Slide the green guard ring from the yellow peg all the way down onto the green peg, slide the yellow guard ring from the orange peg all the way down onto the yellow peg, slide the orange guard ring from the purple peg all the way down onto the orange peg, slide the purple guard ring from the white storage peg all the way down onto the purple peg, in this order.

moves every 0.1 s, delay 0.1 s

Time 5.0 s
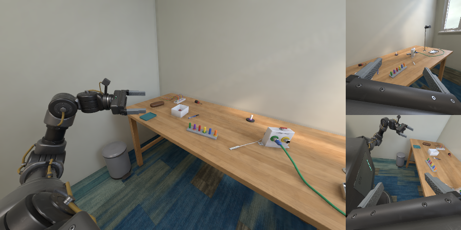C527 R561531256443550565556466575110e645530177 L469545370597507522519533408110e380590324 E532527

hold
E490503
E465509
E431518
E401526
E384531
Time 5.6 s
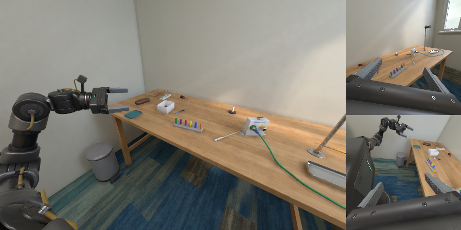C530 R554530267432550554543466584110e652529203 L444544363592507539534533412110e365589302 E522530

E385531
E405526
E440517
hold
hold
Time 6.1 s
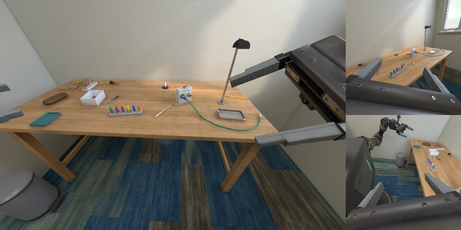C538 R527526289414550514496466594110e643525281 L384540319561507579573533440110e344586227 E493537

hold
hold
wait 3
B504500506
B510500518
B518501533
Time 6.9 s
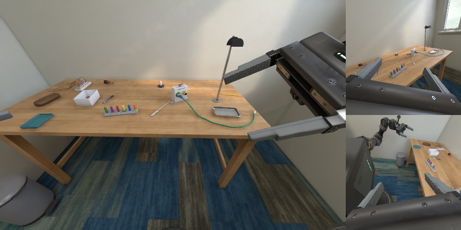C538 R526526290414550513494466594110e641525285 L382540317560507580574533442110e344585224 E491538

L498501501 B526501545
B532502555
B536502563
R499500500 L499500499 B540503570
B542503573
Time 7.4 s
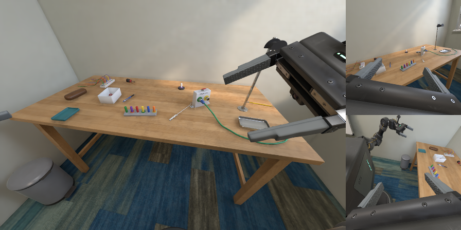C538 R526526290414550512494466594110e641525285 L382540316560507580574533442110e344585224 E491538

B542503572
B541503569
B539502566
L500500500 B534502558
B529502550
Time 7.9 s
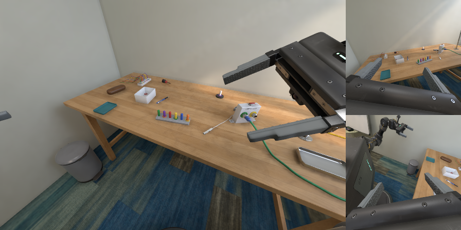C538 R526526290414550512494466594110e642525284 L382540316560507580574533442110e344585223 E491538

B522501539
L501499499 B513501523
B506500510
L503498499
hold
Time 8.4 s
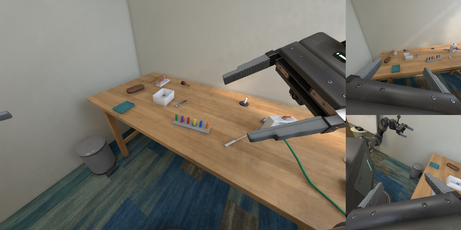C538 R526526290414550512494466594110e642525284 L382540316560507580574533442110e345585224 E491538

R501500500
hold
hold
hold
hold
hold
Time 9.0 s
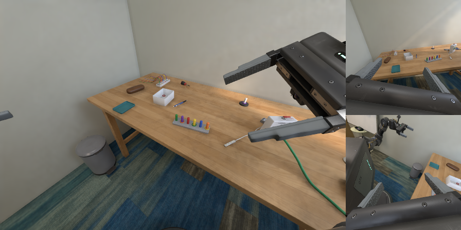C538 R526526290414550512494466594110e642525284 L382540317560507580574533442110e344585224 E491538

R500502507499502499496
R500505516497504499486
R500509527495506498500
R500513536494507497481
R500518543493509497500
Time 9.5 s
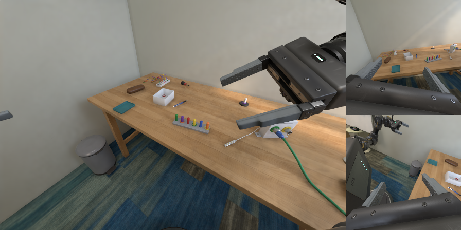C538 R526529298416552515499471596090e641525287 L382540317560507580574533442110e344585224 E491538

R500521548493510497489
R501524550493510497500e491504515
R501526550493509497489
R501528548494509497500
R501530547494509497488
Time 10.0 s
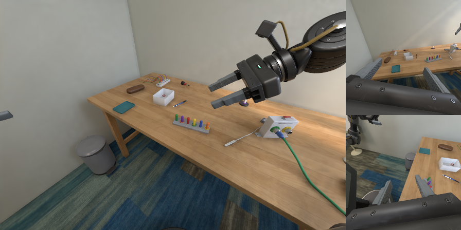C538 R526540322422559520513483598062e636528295 L382540317560507580574533442110e344585224 E491538

R501531546494509497500
R500533545494509497489
R500535543495509497500
R501537541495508497500e489510515
R501538538495507497500e490511514
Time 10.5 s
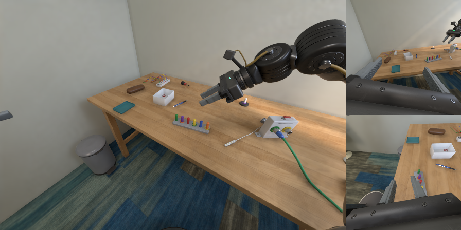C538 R526559346429566525527493596039e629534306 L382540317560507580574533442110e344585224 E491538

R501540537495508498500e489512514
R500543533495508498500e490516514
R501545529496507498500
R501542521497504499500
R500537515499502499500
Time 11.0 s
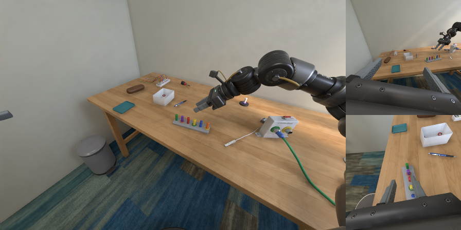C538 R526579361434570527537500593039e625540311 L382540317560507580574533442110e344585224 E491538

R500529509
R500521504
R501514501
R501508500
R500504500
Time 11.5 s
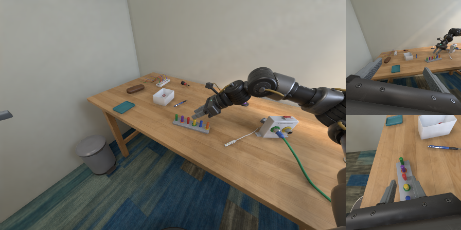C538 R526591364435571527538500592039e624547313 L382540317560507580574533442110e344585224 E491538

R500502500
hold
hold
hold
R501507500
R501515500
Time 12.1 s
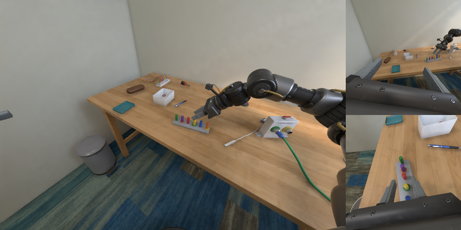C538 R526592365435571527538500592039e624548313 L382540317560507580574533442110e344585224 E491538

R501524500
R501527500
R501525500
R500518500500501501496
R500511500
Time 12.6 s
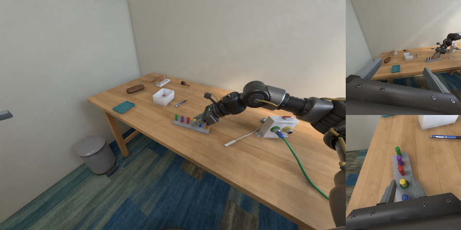C538 R527603365435571527538500592039e625554313 L382540317560507580574533442110e344585224 E491538

R500505500500500500500
hold
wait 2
R500501500500500500465
hold
hold
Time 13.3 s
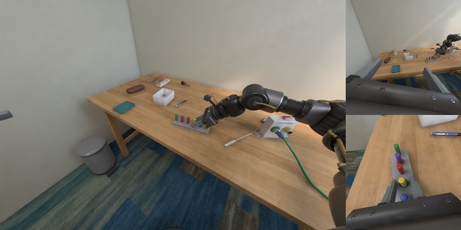C538 R527605365435571527538500592035e625556313 L382540317560507580574533442110e344585224 E491538

hold
hold
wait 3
R500497500
R500492500
R499483500
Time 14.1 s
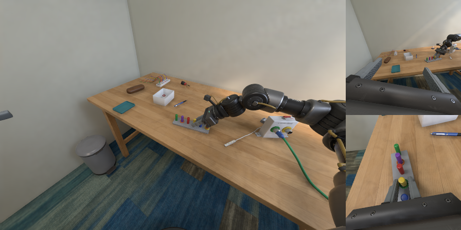C538 R527605365435571527539500592025e625556313 L382540317560507580574533442110e344585224 E491538

R499477500e500484500
R500473500
R499474500
R494476502
R486482506
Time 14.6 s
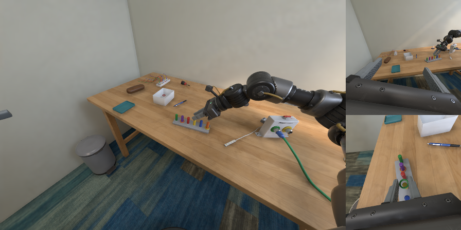C538 R526593365435571527539500592025e624549313 L382540317560507580574533442110e344585224 E491538

R476489511
R467496514
R462501516
R463504515
R469506513
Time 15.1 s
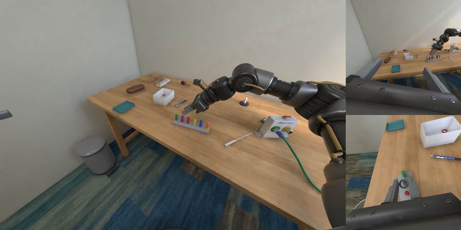C538 R510589372435571527538500592025e609545323 L382540317560507580574533442110e344585224 E491538

R477508510
R486509506
R493509502
hold
R500502500
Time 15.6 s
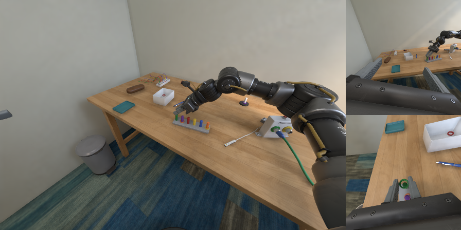C538 R503593375435571527538500592025e603547327 L382540317560507580574533442110e344585224 E491538

hold
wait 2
R501503500
R501506500
R501512500
R500517500
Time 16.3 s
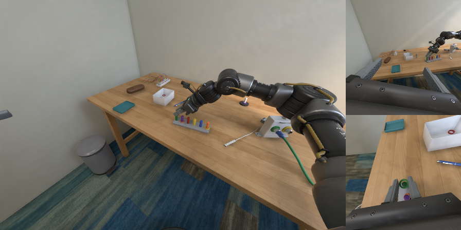C538 R503595375435571527538500592025e603548327 L382540317560507580574533442110e344585224 E491538

R500521500
R500521500
R500515500
R500510499500500500514
hold
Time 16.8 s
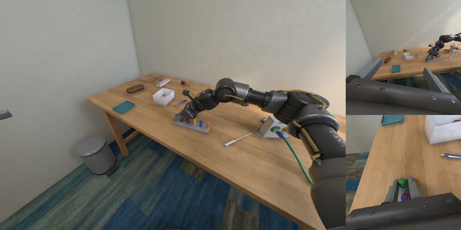C538 R503605375435571527538500592027e603555327 L382540317560507580574533442110e344585224 E491538

hold
hold
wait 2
R500494500
R501487500
R507479497
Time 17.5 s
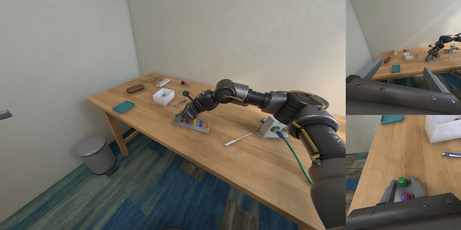C538 R503604375435571527538500592039e603554327 L382540317560507580574533442110e344585224 E491538

R514472494e512480493
R524468490
R532469487
R538481484
R541492483
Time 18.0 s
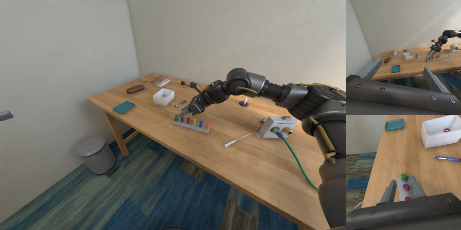C538 R514590370435571527539500592039e615546320 L382541317560507580574533442110e345586224 E491538

R541498483
R542500483
R540502483
R536504485
R529506488
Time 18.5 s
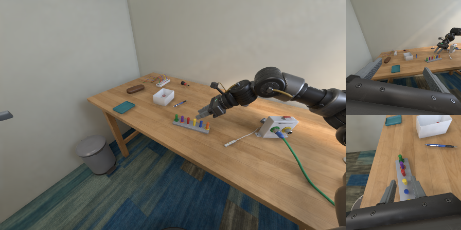C538 R533589362435571527539500592039e629548309 L382540317560507580574533442110e344585224 E491538

R521508491
R512509495
R506509498
R502506499
hold
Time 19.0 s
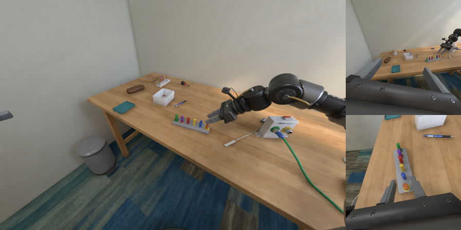C538 R542593358435571527538500592039e636550301 L382540317560507580574533442110e344585224 E491538

R500500500
hold
hold
R500506500
R500513500
R500520500
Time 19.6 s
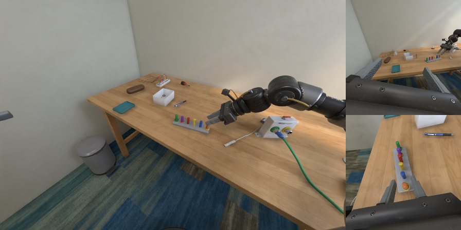C538 R543596358435571527538500592039e636551301 L382540317560507580574533442110e344585224 E491538

R500523500
R501521500
R501516500500500500496e501504499
R500509500
R499503500
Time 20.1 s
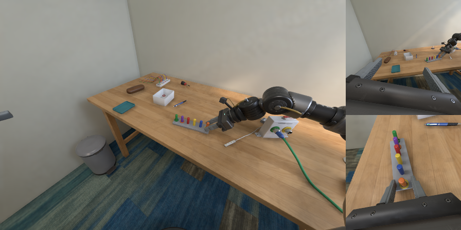C538 R543605358435571527538500592036e637555301 L382540317560507580574533442110e344585224 E491538

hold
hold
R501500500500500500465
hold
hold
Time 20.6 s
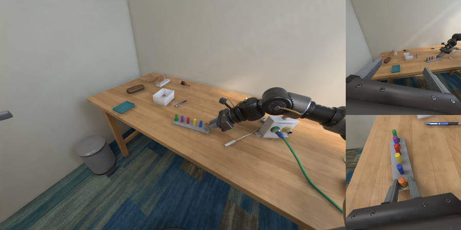C538 R543605358435571527538500592025e637555301 L382540317560507580574533442110e344585224 E491538

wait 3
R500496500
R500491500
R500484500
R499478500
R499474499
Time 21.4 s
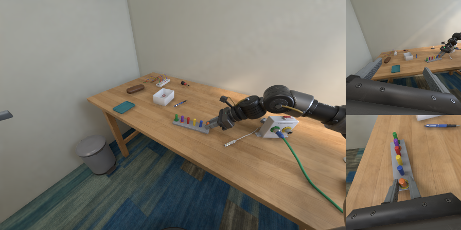C538 R543601358435571527538500592026e637553301 L382540317560507580574533442110e344585224 E491538

R497473501
R486476506
R473482512
R464495515
R465506515
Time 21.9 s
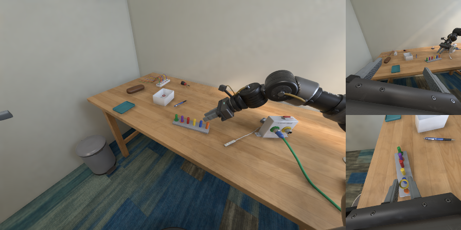C538 R537590360435571527538500592025e632548306 L382540317560507580574533442110e344585224 E491538

R477512510e483502516
R489510505
hold
hold
R500500500
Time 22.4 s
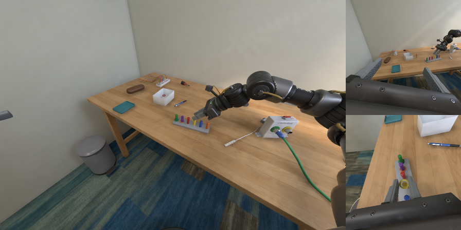C538 R527594365435571527538500592025e624549313 L382540317560507580574533442110e344585224 E491538

hold
hold
R500503499
R500507499
R500513500
R500517500
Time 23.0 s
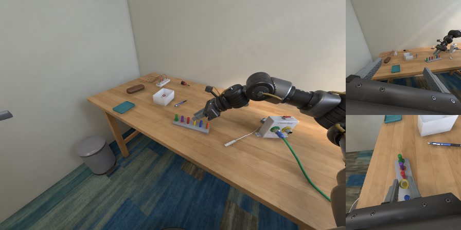C538 R527596365435571527538500592025e624550313 L382540317560507580574533442110e344585224 E491538

R500520500
R500520500
R500516500
R500510500500500501514
R500505500
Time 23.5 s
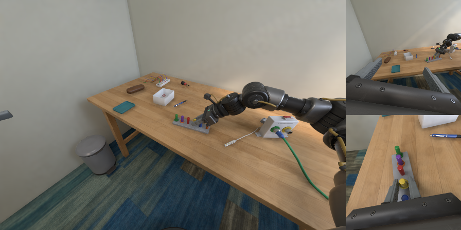C538 R527604365435571527538500592025e624555313 L382540317560507580574533442110e344585224 E491538

hold
hold
hold
hold
R500494500
R498487501
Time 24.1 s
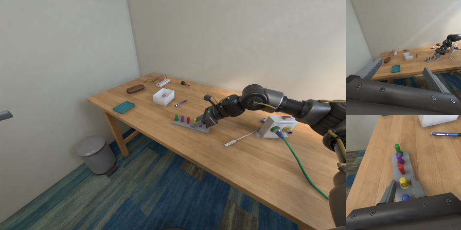C538 R527605365434570527538500592039e625555313 L382540317560507580574533442110e344585224 E491538

R486478506
R473473511
R465473515
R465479515
R477491510
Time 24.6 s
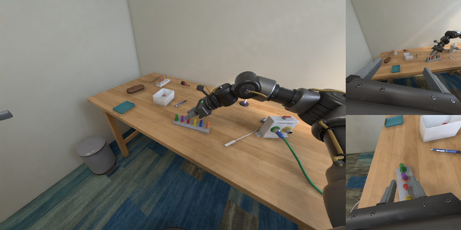C538 R516594370434570527538501592039e617550319 L382540317560507580574533442110e344585224 E491538

R489501505
R497505502
hold
hold
hold
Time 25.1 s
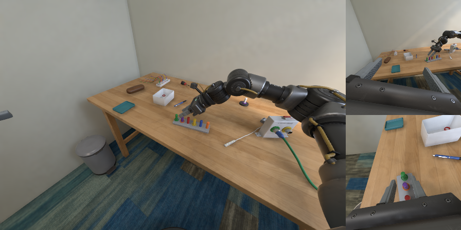C538 R511594372434570527538501592039e610549323 L382540317560507580574533442110e344585224 E491538

hold
R501506500
R500513500e500503500
R500520500
R500522500
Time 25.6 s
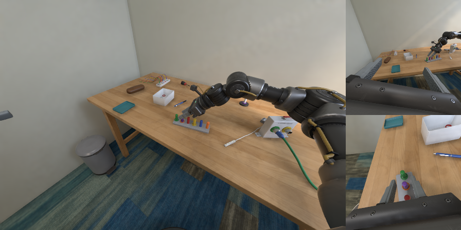C538 R511597372434571527538501592039e611550323 L382540317560507580574533442110e344585224 E491538

R501521500
R500515501500499500496
R500509500
R499504500
hold
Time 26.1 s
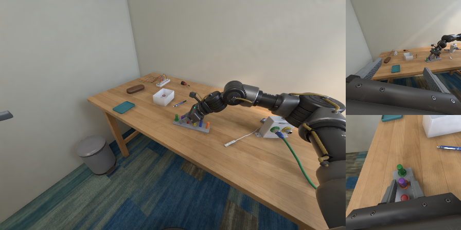C538 R511605372434571526537501593035e611555323 L382540317560507580574533442110e344585224 E491538

hold
R501500500500500500465
hold
hold
hold
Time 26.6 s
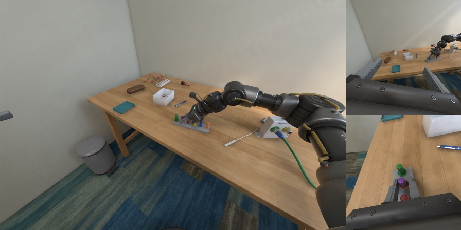C538 R511606372434571526537500593025e611555323 L382540317560507580574533442110e344585224 E491538

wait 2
R500496499
R500491499
R500483500
R500477500
R499474500
R501474499
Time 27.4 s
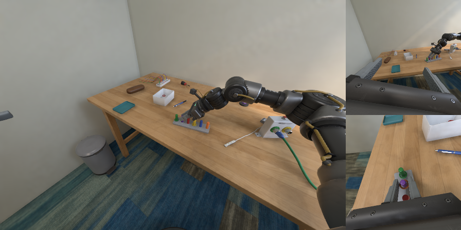C538 R511600372434571526537500593025e611552323 L382540317560507580574533442110e344585224 E491538

R509477497
R519482492
R533489487
R545496482500500500500
R551501480
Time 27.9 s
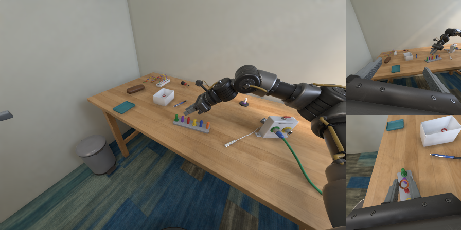C538 R518589369434571526537500593025e617547319 L382540317560507580574533442110e345585224 E491538

R551504480
R542506483
R531509487
R518510492
R510510496
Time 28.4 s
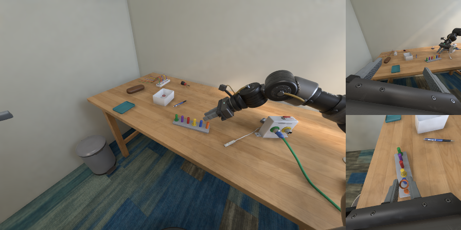C538 R540591360434570527538500593025e634550303 L382540317560507580574533442110e344586224 E491538

R503506499
hold
R500500500
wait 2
R500503500
R499506500e500500500
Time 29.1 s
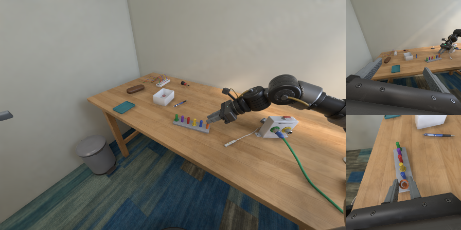C538 R543594359434571526537500593025e636551301 L382540317560507580574533442110e344585224 E491538

R499512499e501501499
R499517500
R500520500
R500520500
R501516500
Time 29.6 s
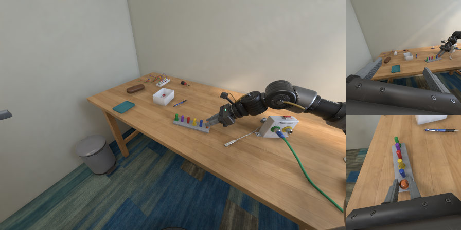C538 R543601359434571526537500593025e636553301 L382540317560507580574533442110e344585224 E491538

R500510500500500500514
R500505500
hold
hold
hold
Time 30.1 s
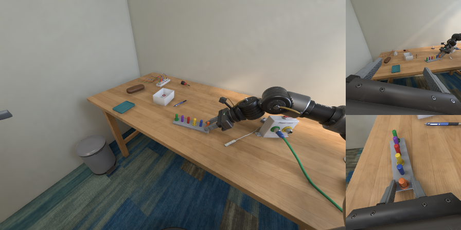C538 R543605359434571526537500593039e636555301 L382540317560507580574533442110e344585224 E491538

hold
R500494500
R500486500
R500475500
R501468500
R507468505500503500500
R515474512500507500500
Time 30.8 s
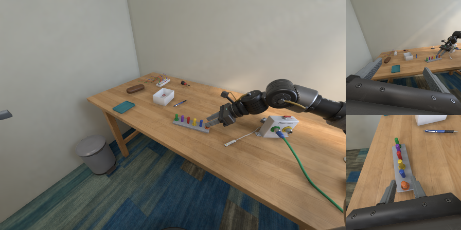C538 R543595359434571526538500593039e637550301 L382540317560507580574533442110e344585224 E491538

R526485521500511500500
R535494528500514500500
R541500532500517500500
R543500535500519500500
R545500536500519500500e504496494
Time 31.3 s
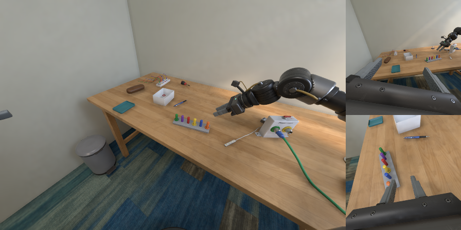C538 R559589372442571541558501581039e639549297 L382540317560507580574533442110e344585224 E491538

R545500536501519499500e503497496
R546500536501520499500e501500499
R546501536500520500500e499499501
R547500537500520500500e497498504
R546499536501519499500
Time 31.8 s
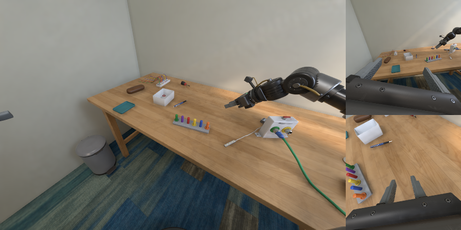C538 R582589390459571558582501557039e639548297 L382540317560507580574533442110e344585224 E491538

R545499536501519499500
R545500536500520500500
R546500537500520500500
R545500536500520499500
R542501534501519499500
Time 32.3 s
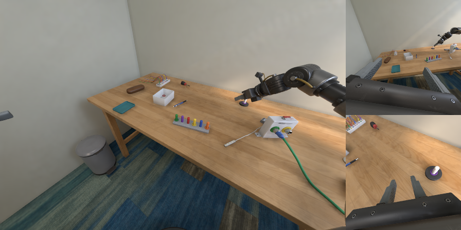C538 R604590407478571567595501530039e635548302 L382540317560507580574533442110e344586224 E491538

R539502531501517499500
R532506525500514499500
R524508519500511499500
R513509511
R506508505501503500500
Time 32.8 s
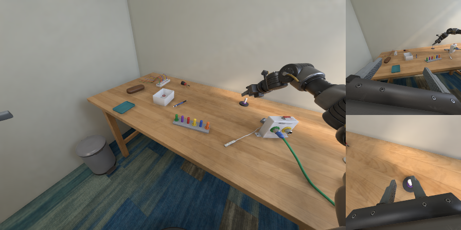C538 R622592421497571570600500503039e627547311 L382540317560507580574533442110e344585224 E491538

R502506502
hold
hold
R500500500
hold
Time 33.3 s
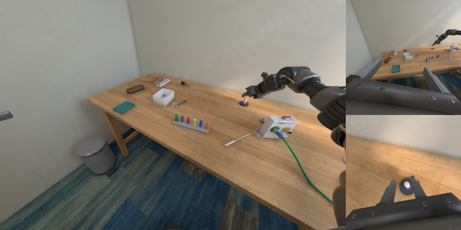C538 R623594422499571571600500501039e626549312 L382540317560507580574533442110e344585224 E491538

hold
R502506500
R503512501
R503520501
R502523501
R502521501
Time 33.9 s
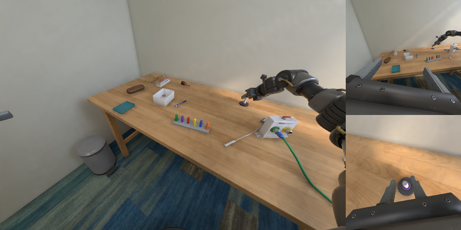C538 R624599423499571571600500501039e626551312 L382540317560507580574533442110e344585224 E491538

R501515500500500500496
R500509499
hold
R500501500
hold
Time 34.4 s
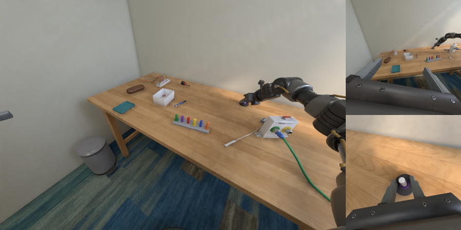C538 R625606423499571571600500501035e626555312 L382540317560507580574533442110e344585224 E491538

R500500500500500500465
hold
hold
hold
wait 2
R500496500
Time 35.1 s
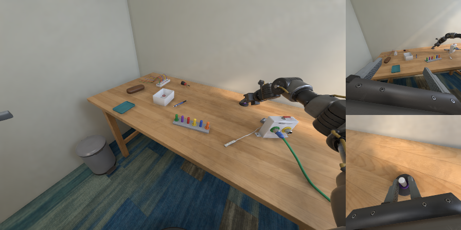C538 R625606423499571571600500501025e626555312 L382540317560507580574533442110e344585224 E491538

R500491500
R500483500
R500477500
R500474500
R498473499
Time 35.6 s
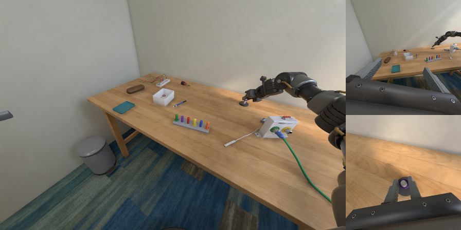C538 R625597423499571571600500501025e626550312 L382540317560507580574533442110e344585224 E491538

R491476496500498500500
R482481492500495500500
R471488487500491500500
R461496483500488500500e511498490
R453500479500485500500e512499488
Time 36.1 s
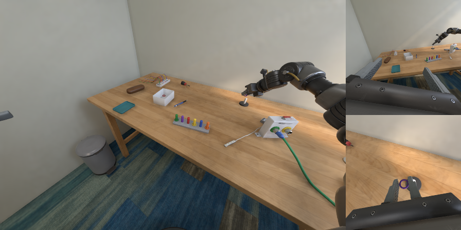C538 R616589419493570571600500509025e628547310 L382540317560507580574533442110e344585224 E491538

R450500478499484500500
R447500477499484500500
R446500477499484501500
R446501476500484501500
R448500476500484501500
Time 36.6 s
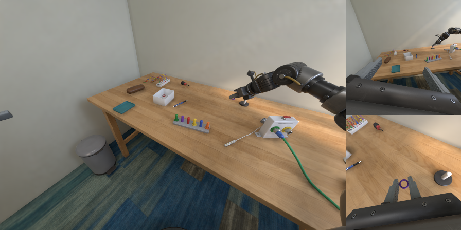C538 R590589408475571566593500536025e632547306 L382540317560507580574533442110e344585224 E491538

R447500476500484500500
R447501476499484500500
R446501476499484500500
R447501476500484501500e492499508
R448500476500484501500e489497510
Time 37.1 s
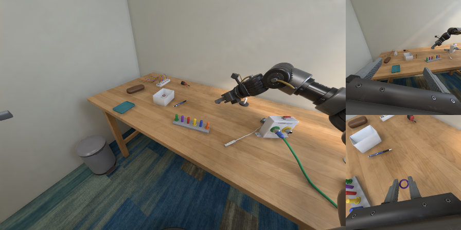C538 R563589395458571557580499560025e630548308 L382540317560507580574533442110e344585224 E491538

R448500476500484501500e489497510
R448500477500484500500e484499514
R448500477500484500500e484499514
R448500476499484500500
R449500476500484500500
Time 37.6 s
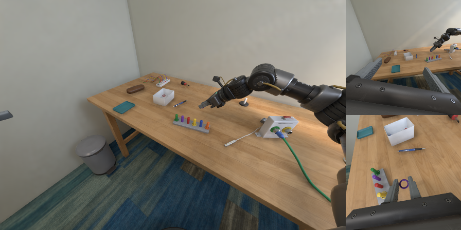C538 R534589382443571541558500581025e621546315 L382540317560507580574533442110e344585224 E491538

R451500477500485500500
R456503480500487500500
R464506483500489501500
R474508488500492501500
R485509493500495500500
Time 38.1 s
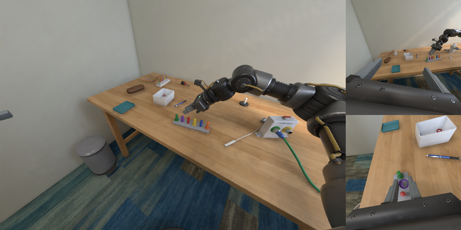C538 R513591372435571528539500592025e612548322 L382540317560507580574533442110e344585224 E491538

R493509496
R498506498
hold
hold
hold
R500502501
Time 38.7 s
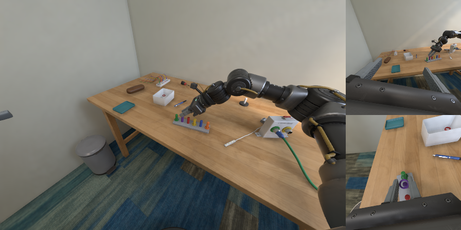C538 R511594371435571527538500593025e610549323 L382540317560507580574533442110e344585224 E491538

R500506501
R500512500
R500518500
R500521500
R500521500
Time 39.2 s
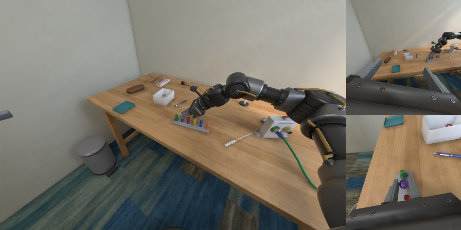C538 R511598372435571527538500593025e610552323 L382540317560507580574533442110e344585224 E491538

R500516500
R501509500500500501514
R501504500
hold
hold
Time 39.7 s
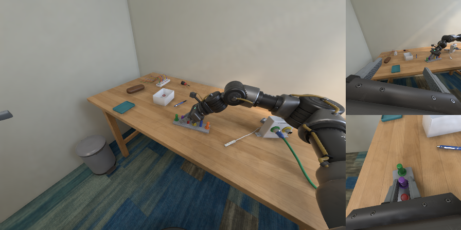C538 R511605372434570527538500593030e611556323 L382540317560507580574533442110e344585224 E491538

hold
hold
R500495499
R500489499
R500480500
R500474500500500500540
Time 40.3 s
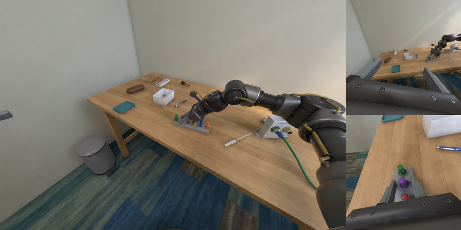C538 R511602371434570527538500593039e611554323 L382540317560507580574533442110e344585224 E491538

R502469497500500500540e502480498
R506465493500500501540e507477494
R513464487501500502540e517482488
R519466480502500504540
R524470474502500505534
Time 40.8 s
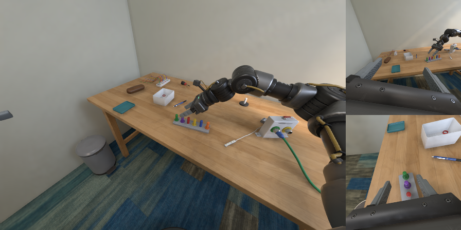C538 R514588369433569527538500593076e614546320 L382540317560507580574533442110e345585224 E491538

R527476470502499506500
R525482472502499506500
R520488477501499505500
R514493484501500503500
R508496490
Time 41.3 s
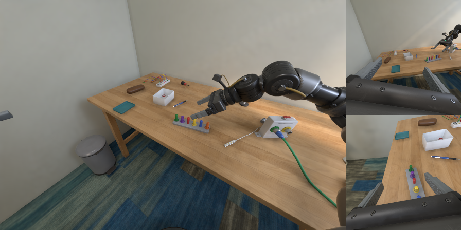C538 R526576356427562530537500593110e630546307 L382540317560507580574533442110e344585224 E491538

R504499495500500501500
hold
hold
hold
hold
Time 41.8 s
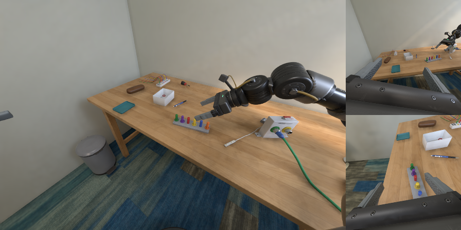C538 R528575353426560530538500593110e633547304 L382540317560507580574533442110e344585224 E491538

hold
hold
hold
hold
hold
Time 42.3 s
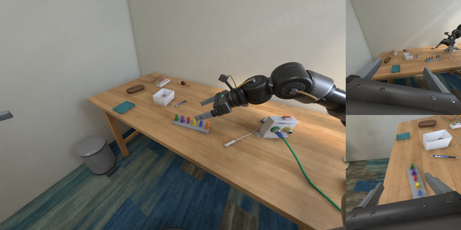C538 R528575353426560530538500593110e633547304 L382540317560507580574533442110e344585224 E491538

hold
hold
hold
hold
hold
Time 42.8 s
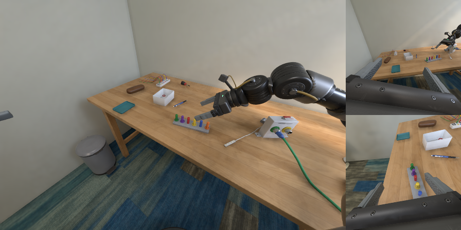C538 R528575353426560530538500593110e633547304 L382540317560507580574533442110e344585224 E491538

done
